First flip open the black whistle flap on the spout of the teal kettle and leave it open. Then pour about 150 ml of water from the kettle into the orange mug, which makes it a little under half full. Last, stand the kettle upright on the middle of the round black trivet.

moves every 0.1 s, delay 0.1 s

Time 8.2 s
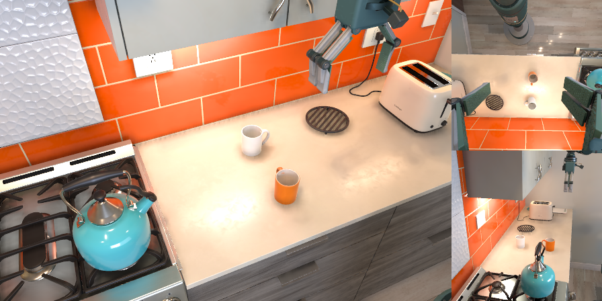C542 R568614436500600500408500461164e672544312

hold
R496503499501500503500
R488508498502501507500
R481512498504502511500
R475515498506503515500
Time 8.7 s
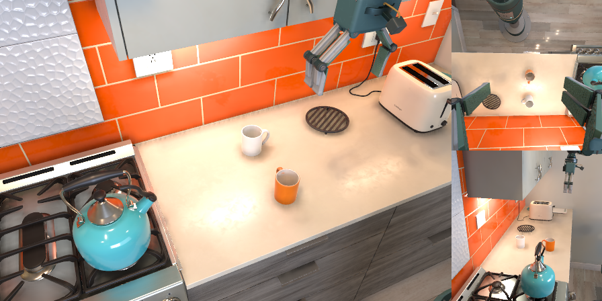C542 R565617436493600502407495462164e674544311

R472515496506504517500
R470513496506504518500
R470511497506504519500
R471510497505505520500
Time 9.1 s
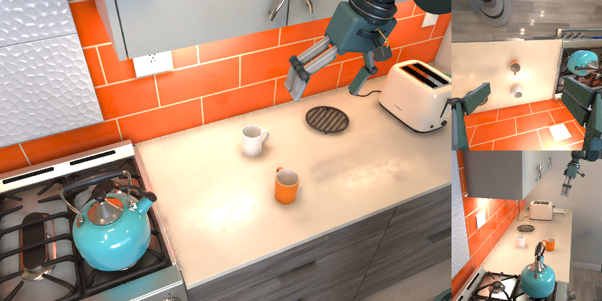C542 R552623434471595511409476467164e680547305

R470509498505505520500
R469508498504505519500
R469507496504505519500
R468506496503505520500
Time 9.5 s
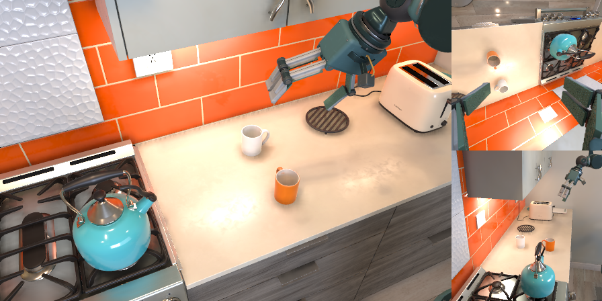C542 R536628433445581521417451473164e687551299

R469506495502505520500
R469507495501505520460
R469507493501504519460
R469508492500504519460
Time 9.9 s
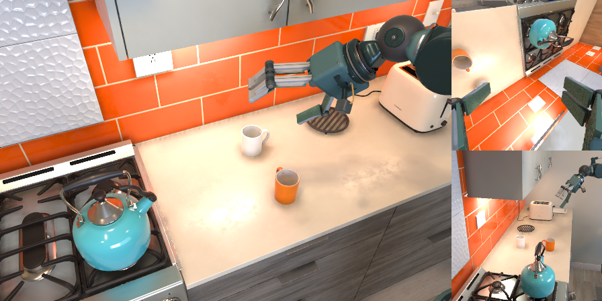C542 R524630431429565527430433477164e690551299

R469509491499504519500
R471508490498505519460
R471508491497505519460
R472510492497504518460
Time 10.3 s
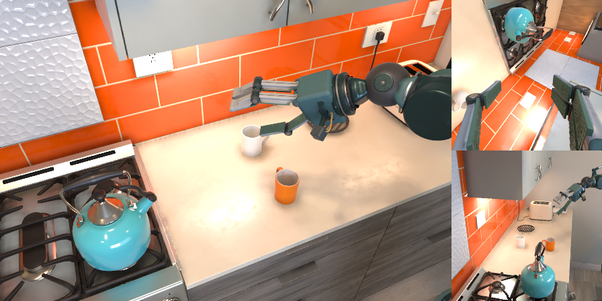C542 R510634427416544532450415484124e691550304

R474510493497504517460
R474510494497505517460
R475510497497505517477
R477511500498505516500
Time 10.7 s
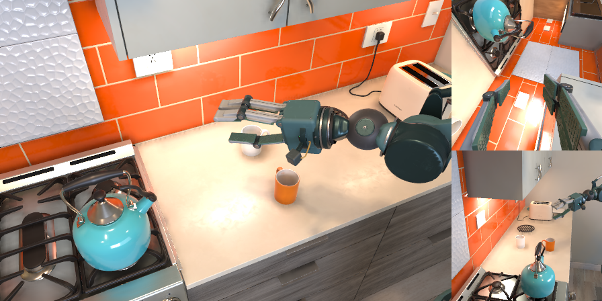C542 R499639424410521538474404491084e683545317

R479510503499506514500
R481509505499506512500
R482509507500505510500
R484508507501505509500
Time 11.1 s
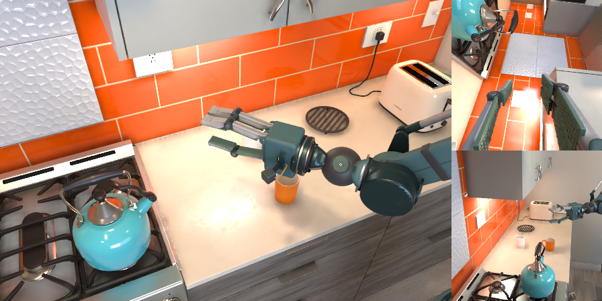C542 R488643426412499548498400493072e655539337

R485508508502505509500
R486507508503506510500
R485507506504506510500
R485506502505506509500
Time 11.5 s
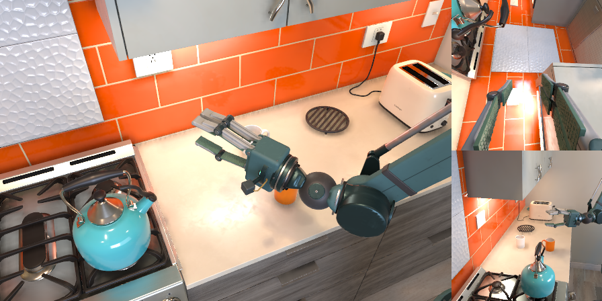C542 R483646428417484554512401489072e635540347

R484505499505506509500
R482504493506508510500
R480504487506509510500
R477503478506511508500
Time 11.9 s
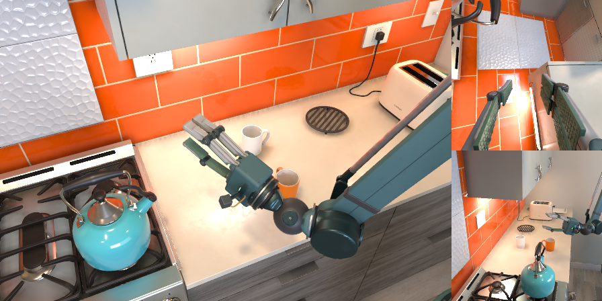C542 R475649426427467560525406478072e607546356

R475501472504513506500
R472502466502514503500
R470504464500514499500
R467505463498513497500
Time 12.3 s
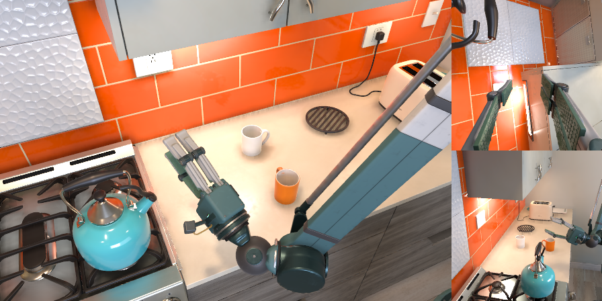C542 R463650411444459572525409468072e583555348

R464503464497511497500
R463501467497508498500
R466498472498506499500
R472497478498504499500
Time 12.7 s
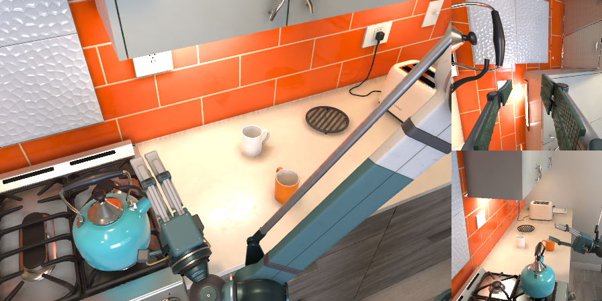C542 R449651398453464581518407469072e576558340

R479497484498502499500
R488497490
R496499497500500500500
hold
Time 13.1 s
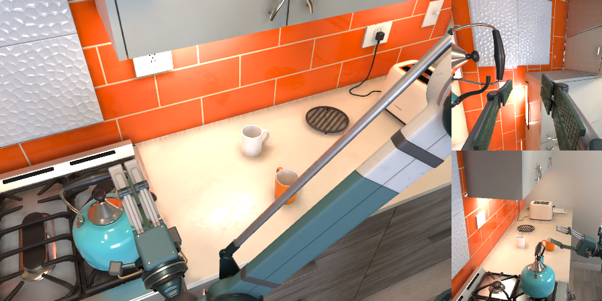C542 R441650391456467584516406471072e573560335

hold
hold
hold
R496502506497501498500
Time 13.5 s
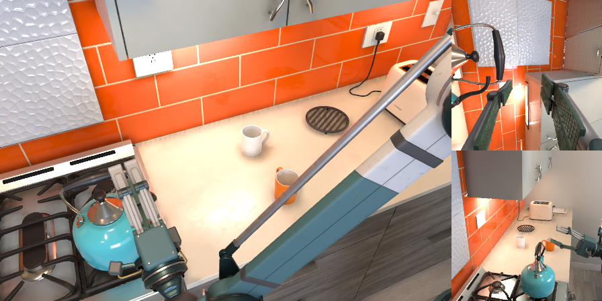C542 R441650391456467584516406471072e573560335

R492504513494503497500
R490505517492504496500
R490506517491503496500
R491507517491503496500
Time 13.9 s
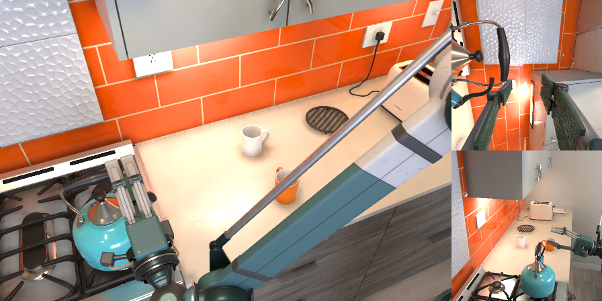C542 R437652397459477588510403479072e574559336

R490508515491503495500
R492510509492502496500
R494512504492500497500
R493514500493500497500
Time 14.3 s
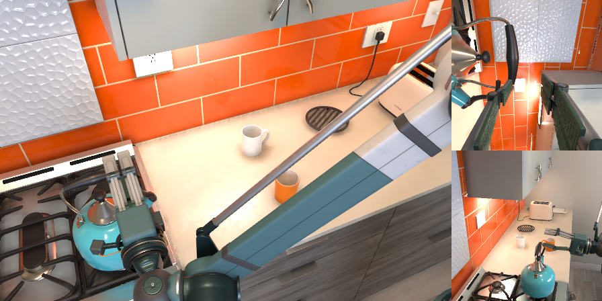C542 R434656403462490592504400491072e575559338

R492514498494500497500
R490514496495499498500
R491513497497500499500
R491513497498500499500
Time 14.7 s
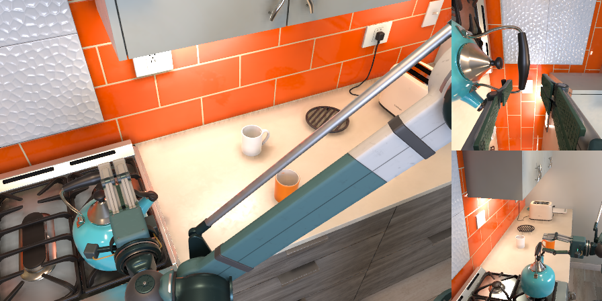C542 R430662402461498592501400499072e574559337

R493513497
R495511497
R495510498
R498506500
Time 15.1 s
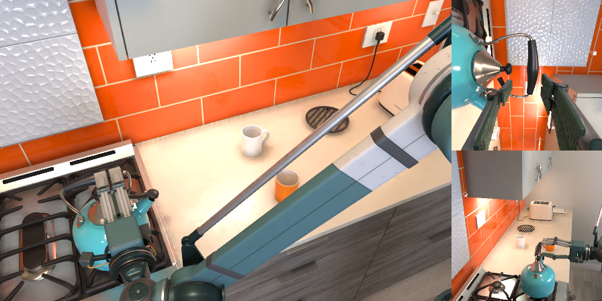C542 R427667401462499592500400499072e569562337

hold
hold
hold
R496491499
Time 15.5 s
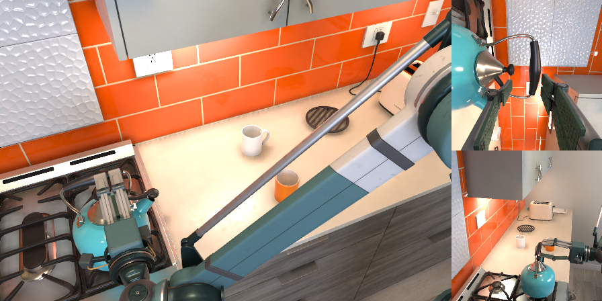C542 R426668401461500592500400500072e568563336

R491483498
R486484501
R482490505
R481495509
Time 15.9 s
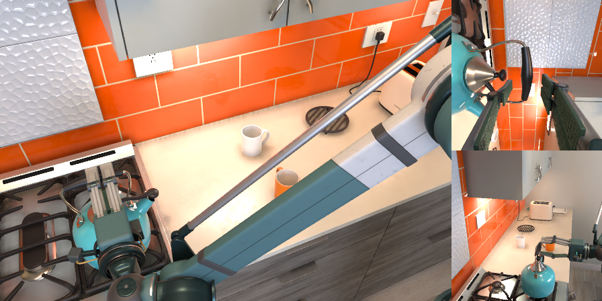C542 R422663401462501592500400501072e569562337

R482499512
R486501515
R492502515501499500460
R497501509500499500460
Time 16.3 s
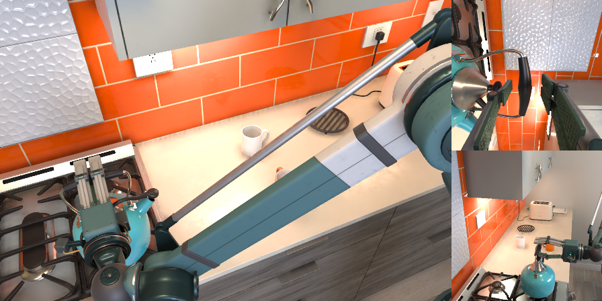C542 R415662407462500593500400500072e565565339

R499502502500499500460
hold
R500501501500500500460
R500500500500500500460
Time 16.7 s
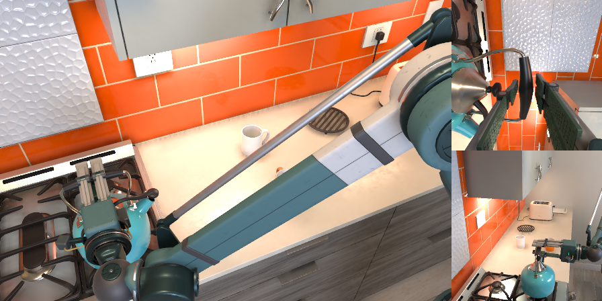C542 R414663408461500592500400500034e565565340

R500500500500500500468
hold
hold
hold
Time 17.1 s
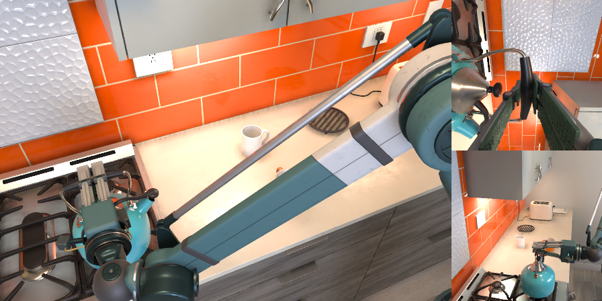C542 R414663408461500592500400500023e564565340

hold
R500487500
R501475500
R506469503500501500500
R510468508500501500500
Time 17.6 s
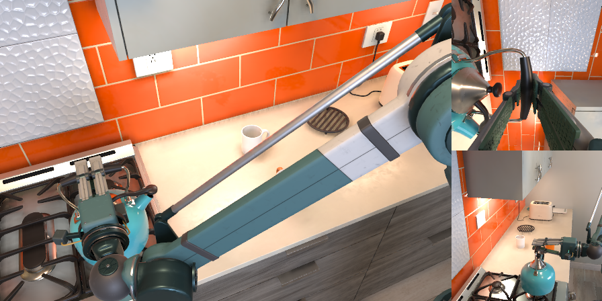C542 R414657408462501592500400501023e567564340

R522475518501504503500
R534487528501507505500
R539494533501508504500
R542496534500509504500
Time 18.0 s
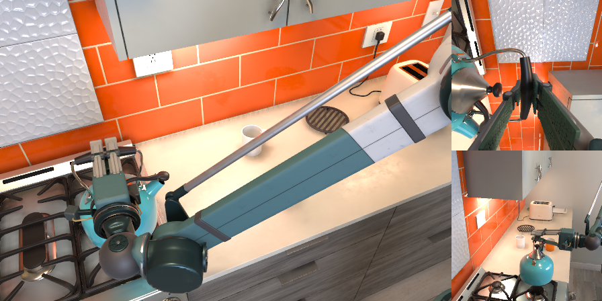C542 R425650418468499595506400501023e576558342

R543497534498510505500
R543496534498509506500
R542495534499509506500
R543494534499509506500
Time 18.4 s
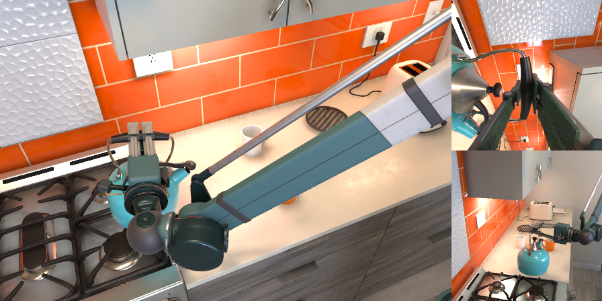C542 R444649433480499598513401502023e582555347

R543493533498509506500
R543493533498508508500
R543493532499508508500
R544493531500508508500
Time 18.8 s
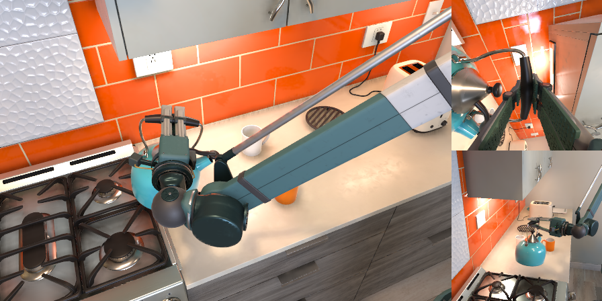C542 R463648449491500600523403502023e589552351

R545494526500507508500
R547494521499506509500
R549494514498504510500
R551495509499503510500
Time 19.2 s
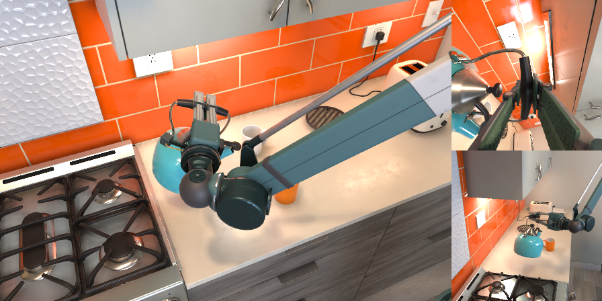C542 R483647460499499600533406499023e597549354

R553496503500503510500
R554497499500502510500
R554496498499502511500
R553497497499502512500
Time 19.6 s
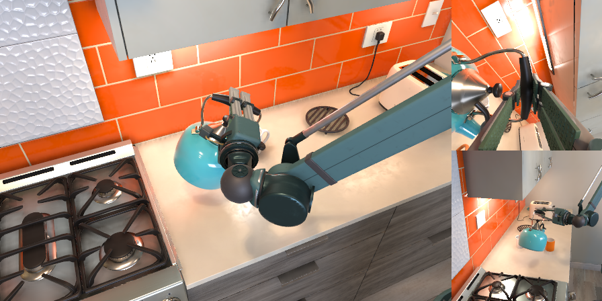C542 R507646461500499600544410499023e613544351

R547498497500502513500
R542500498501502515500
R535502499501502518500
R528504499500502520500
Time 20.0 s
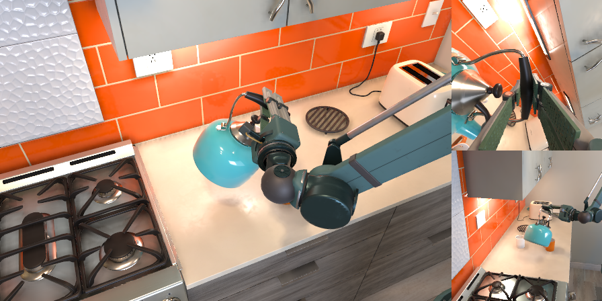C542 R527647460500499600558419499024e630541347

R524505500499502522500
R521506499500501523500
R518505499500501522500
R515504499500501520500
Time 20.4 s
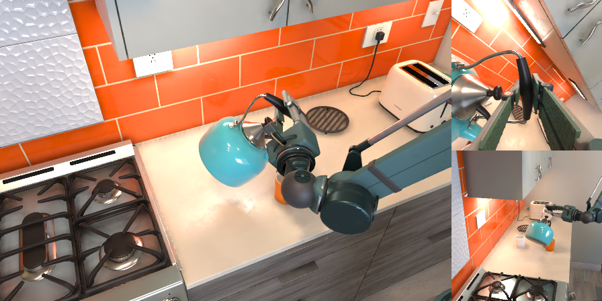C542 R538651460501499600576435499028e634540346

R514504499500501520500
R513505500499501520500
R514505500499501519500
R513504499500501519500
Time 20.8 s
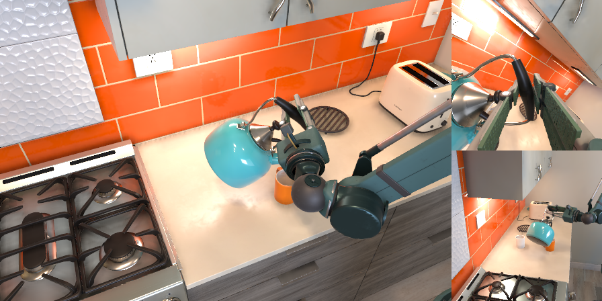C542 R544654460502500600587452498034e635540346

R510503499500500517500
R507501499500500514500
R505499500499501511500
R501498500499501509500
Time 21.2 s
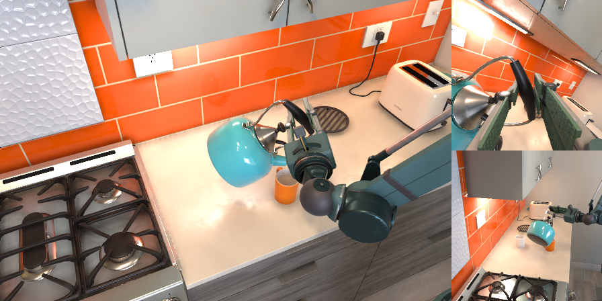C542 R548657460501499600593463498036e635540347

hold
R500497499500500511500
R501497500500500513500
hold
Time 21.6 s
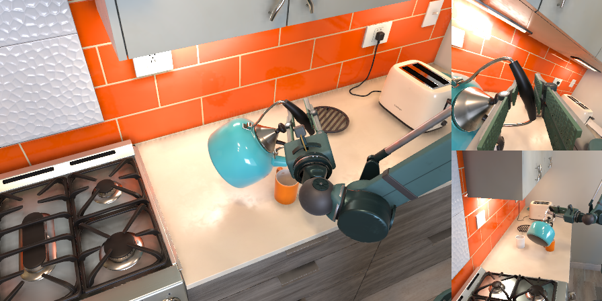C542 R548657460502500600594466498038e635540346

R500496500500500510500
hold
R500497499500500509500
R501497499500500510500
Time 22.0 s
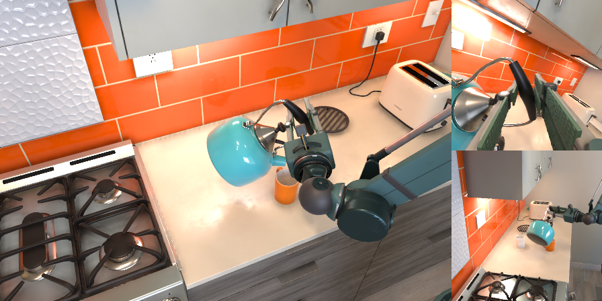C542 R548657460502500600595468498038e635540346

hold
hold
R503500500500500512500
R507503500500500516500
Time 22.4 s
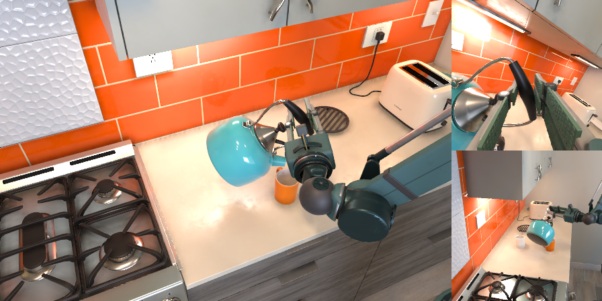C542 R548657460502500600595469498038e635540346

R510504499500500519500
R512506499500500520500
R512507499500500520500
R512506500500501520500
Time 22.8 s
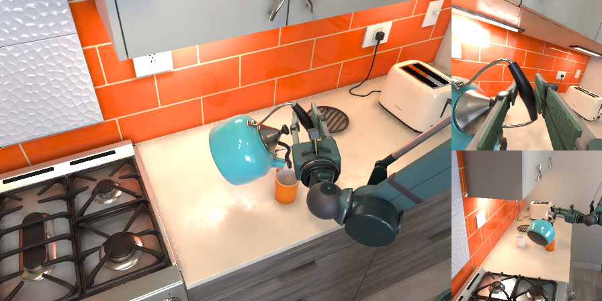C542 R553661460501499600599485499041e634540347

R511503499499501518500
R509502499499501516500
R508500499499501515500
R506500500499501515500
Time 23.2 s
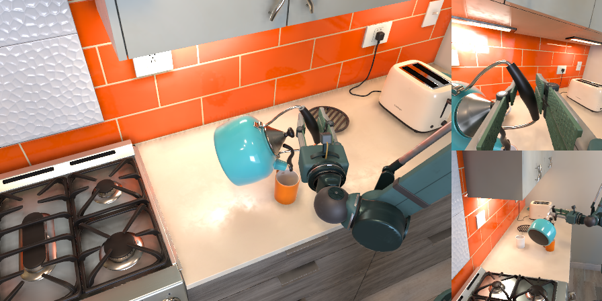C542 R557663459502499600600498498044e632540348

R509499500499501516500
R508500500500500516500
R509501499500500516500
R508501499499500515500
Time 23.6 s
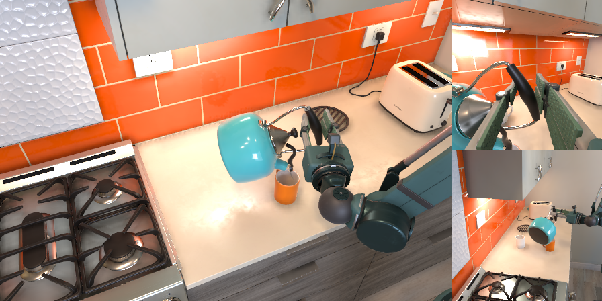C542 R560665460502499600600507498045e632540348

R507500500499501515500
R506500499500500515500
R503499499500500513500
R502498499
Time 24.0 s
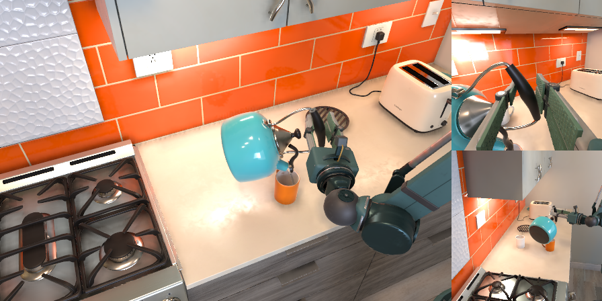C542 R563666459502500600599514498047e632540349

R501497500499501511500
R500497500500500512500
hold
hold
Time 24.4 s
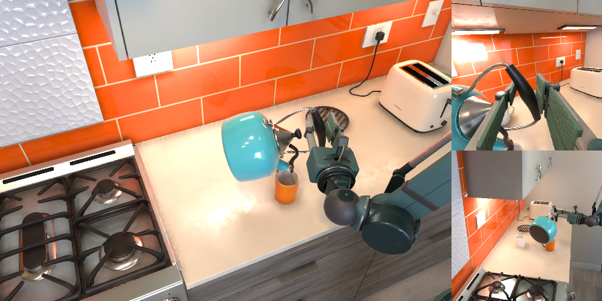C542 R563666459502500600599516498047e632540349

hold
R501497500500500512500
R501496500500500514500
R500496499500500513500
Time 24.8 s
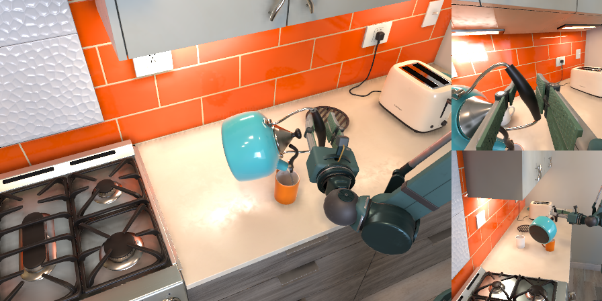C542 R563666460502500600599517498048e632540349

R500497499
hold
hold
hold
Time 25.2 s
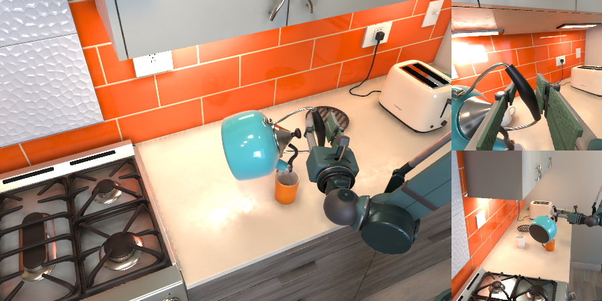C542 R563666460503500600598518498048e633540349

hold
hold
hold
hold
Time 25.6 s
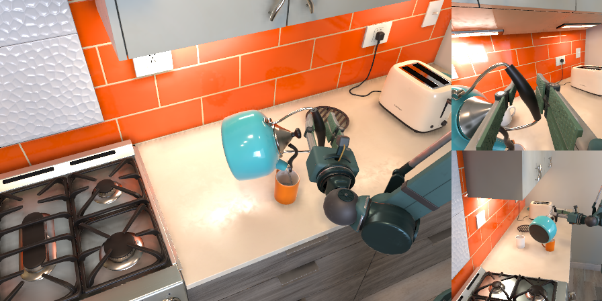C542 R563666460503500600598518497048e633540349

hold
hold
hold
hold
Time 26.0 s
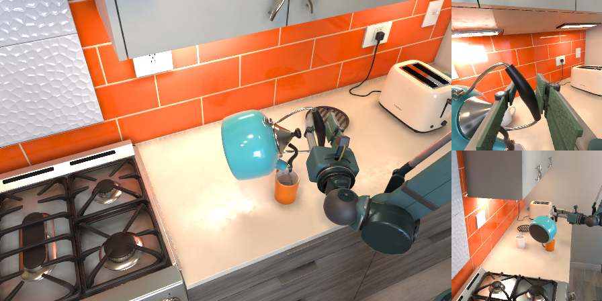C542 R563666460503500600598518497048e633540349

hold
hold
hold
hold
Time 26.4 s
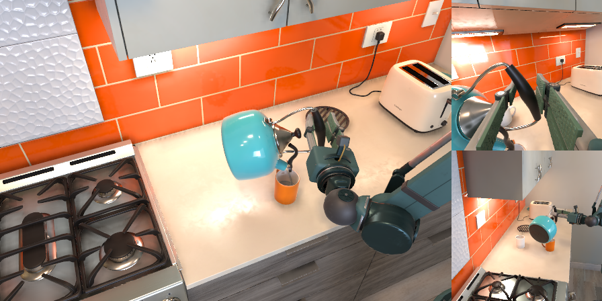C542 R563666460503500600598518497048e633540349

hold
hold
hold
hold
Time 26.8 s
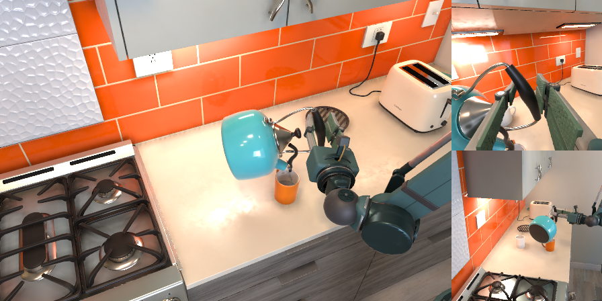C542 R563666460503500600598519497048e633540349

hold
R495493500500500506500
R488489500500500501500
R482485501500499498500
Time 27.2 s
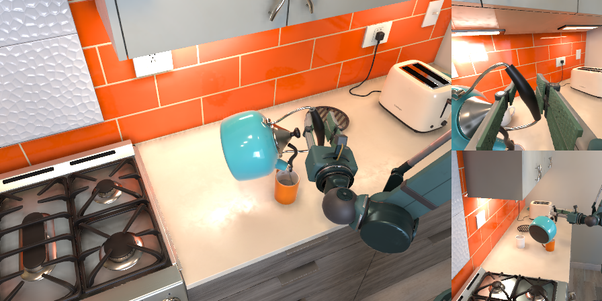C542 R562665460503501600599513497048e633540348

R480482503500499496500
R488479509501499494500
R497477516502498494500
R507477522502498493500
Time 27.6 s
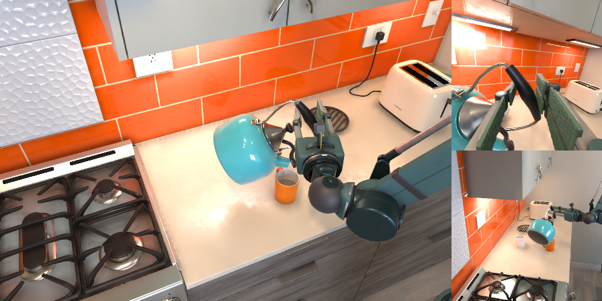C542 R555658463504502600599489497048e638540346

R511478524501499492500
R513479526501500492500
R514481527501500491500
R514484530501500490500
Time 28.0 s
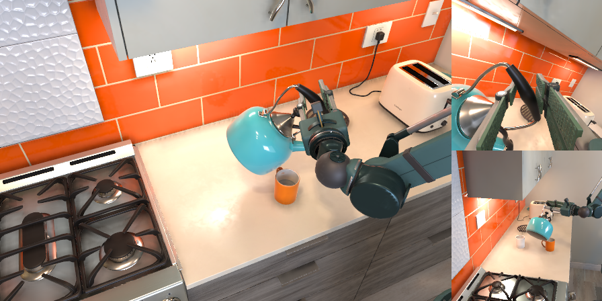C542 R559650474503501600594465498046e647539341

R515487532501500489500
R516490534501500488500
R517491535501500488500
R518493537500500488500
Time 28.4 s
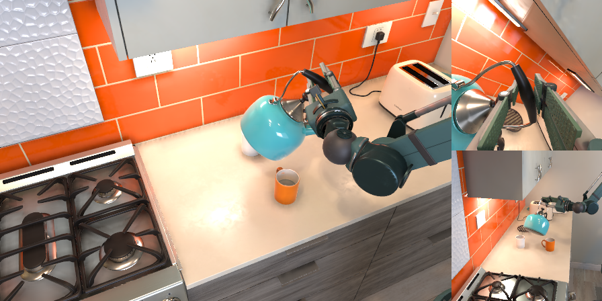C542 R566645489502500600581441499037e649539340

R519496538500501478500
R519495541500500478500
R520495544500500485500
R522496545499501487500
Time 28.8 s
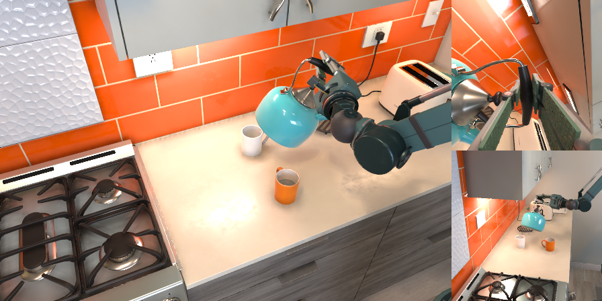C542 R573644508501499600555417499025e645539344

R520498546499501486500
R522497546500501487500
R522497547500501487500
R522497548499502487500
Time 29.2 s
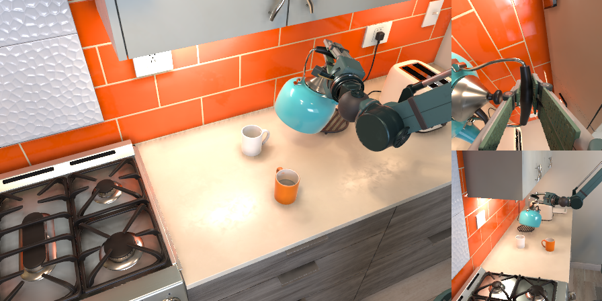C542 R583644529501499600532405499023e641540353

R523497549499502486500
R523498549499500486500
R522499547499500488500
R518504538499501490500
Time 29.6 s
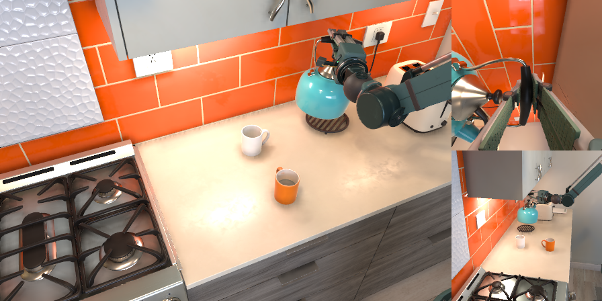C542 R592644551501499600508400499023e637542367

R513511528499501492500
R509520516499501495500
R504526507
R501525501
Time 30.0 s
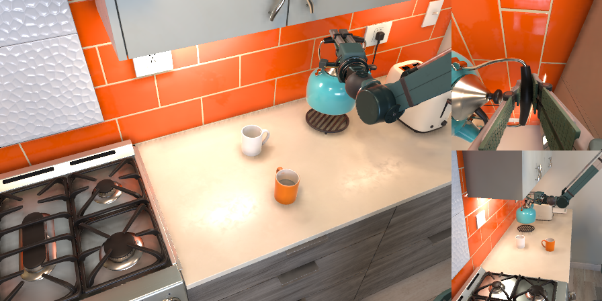C542 R597652562502498600497400498023e634545381

R501518499
R501508499
hold
hold
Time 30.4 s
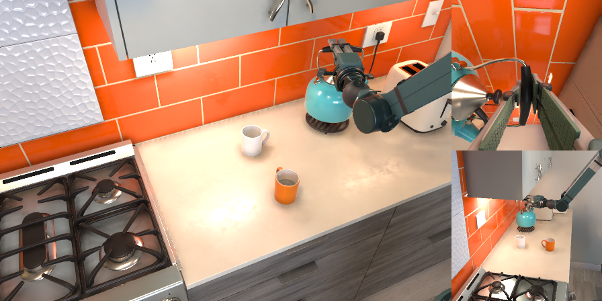C542 R597659562503499600498400499023e631548388

hold
R500497499500500498500
R500502499500500497500
R499510497499500497500
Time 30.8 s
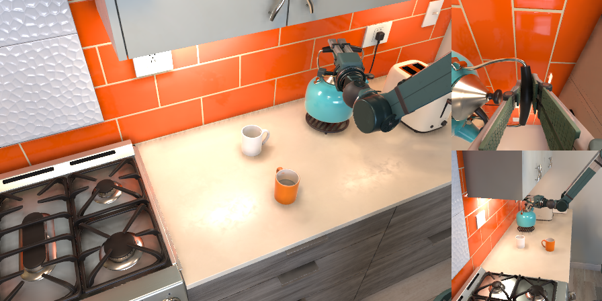C542 R597659562502499600498400499023e631548388

R498515497500500499500
R499516496500501499500
R499513498
R499508498
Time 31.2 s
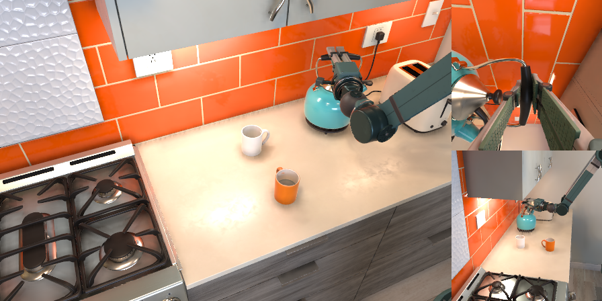C542 R597667561503498600497400498023e628551395

R500504499
R500503499
R500502500
hold
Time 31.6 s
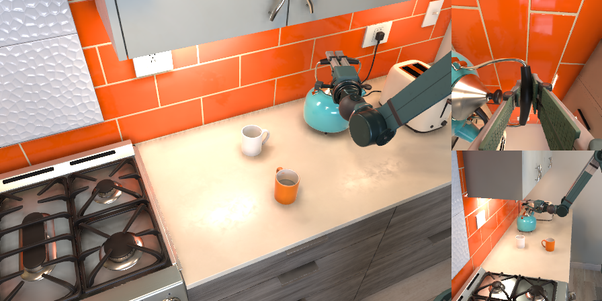C542 R597670560503499600497400499023e627552397

hold
R500497500
hold
R500497499500500499500
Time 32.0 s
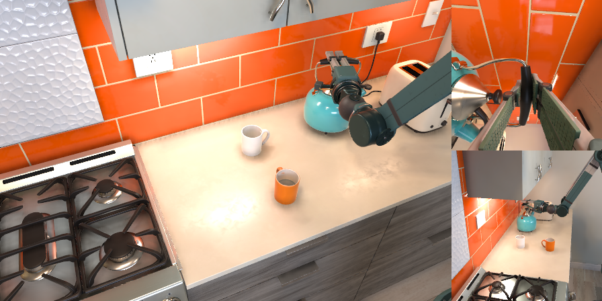C542 R597670560503499600497400499023e627552397

hold
R500500500500500500537
hold
R501501500500501499500
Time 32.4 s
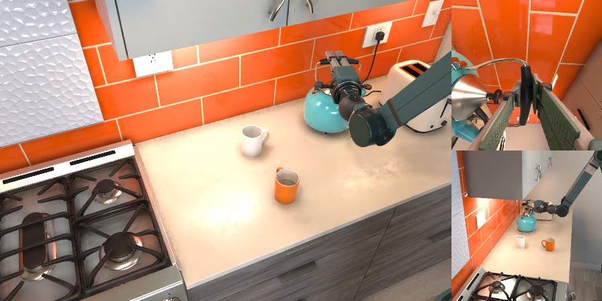C542 R597670560503499600497400499023e627552398

hold
hold
hold
hold
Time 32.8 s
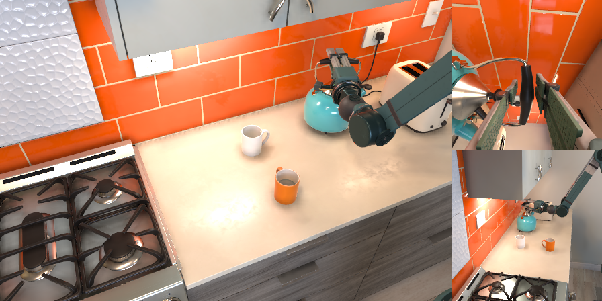C542 R597671560504499600496400499056e627553398

hold
hold
R500499500
hold
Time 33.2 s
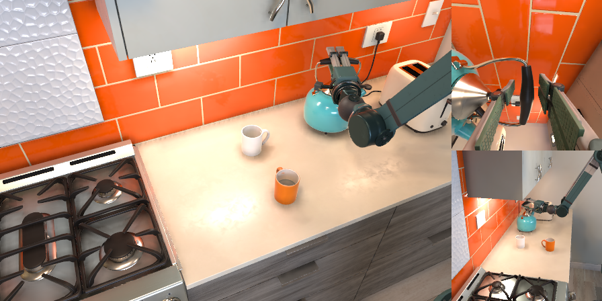C542 R597671560504499600496400499060e627553398

R500499500
R499499496
R499498485
R499498473500500500540
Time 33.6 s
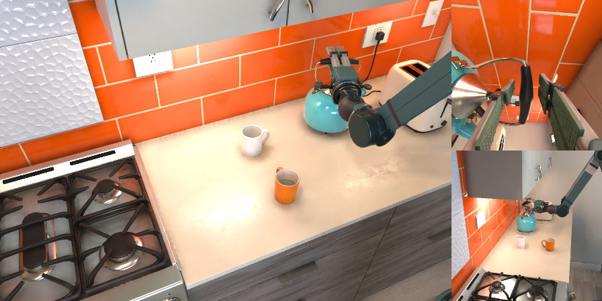C542 R596670559504499600496400499060e627552397

R499497465500500500540
R499495460500500500540
R499493456500500500540
R498492455500500500540
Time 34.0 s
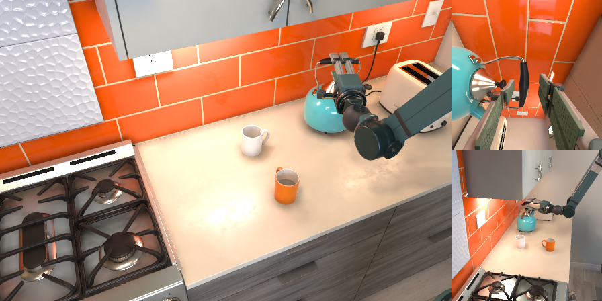C542 R596668540504499600496400499076e629547384

R498492456500500500540
R499493460500500500523
R499495469
R499497481
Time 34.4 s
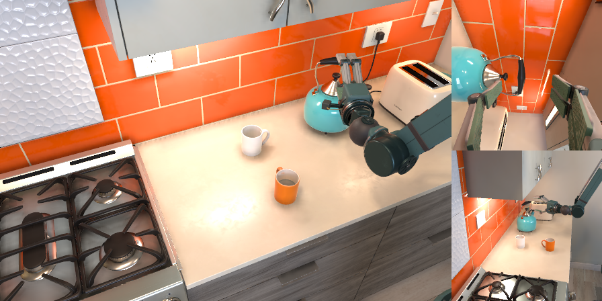C542 R595665524504500600496400500120e632544373

R500498492
hold
hold
hold
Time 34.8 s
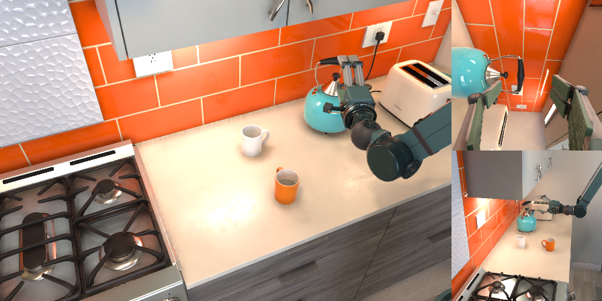C542 R595665520504499600496400500120e633543369

hold
hold
hold
hold
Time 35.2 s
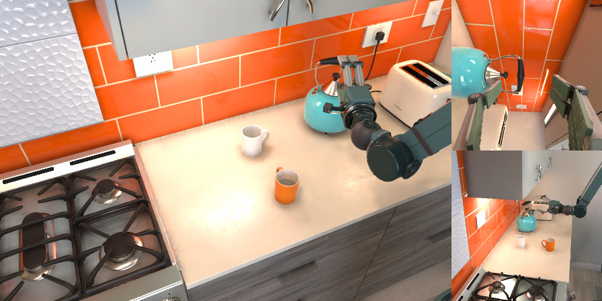C542 R595665520504499600496400499120e633543369

hold
hold
hold
hold
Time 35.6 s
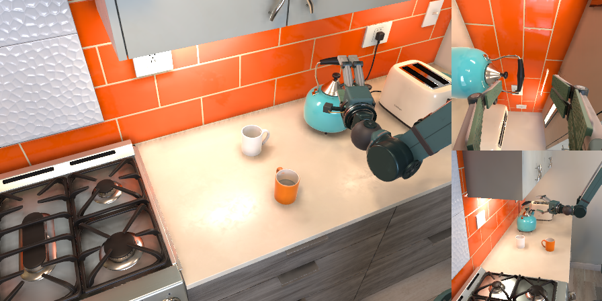C542 R595665520504499600496400499120e633543369

hold
hold
hold
hold
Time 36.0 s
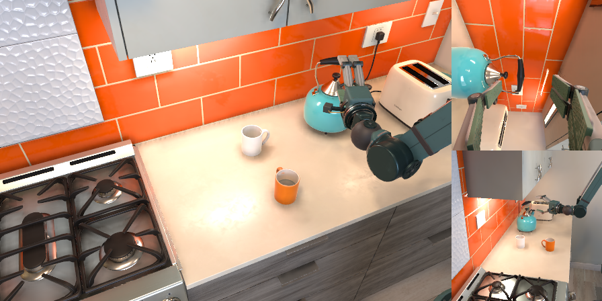C542 R595665520504499600496400499120e633543369

done
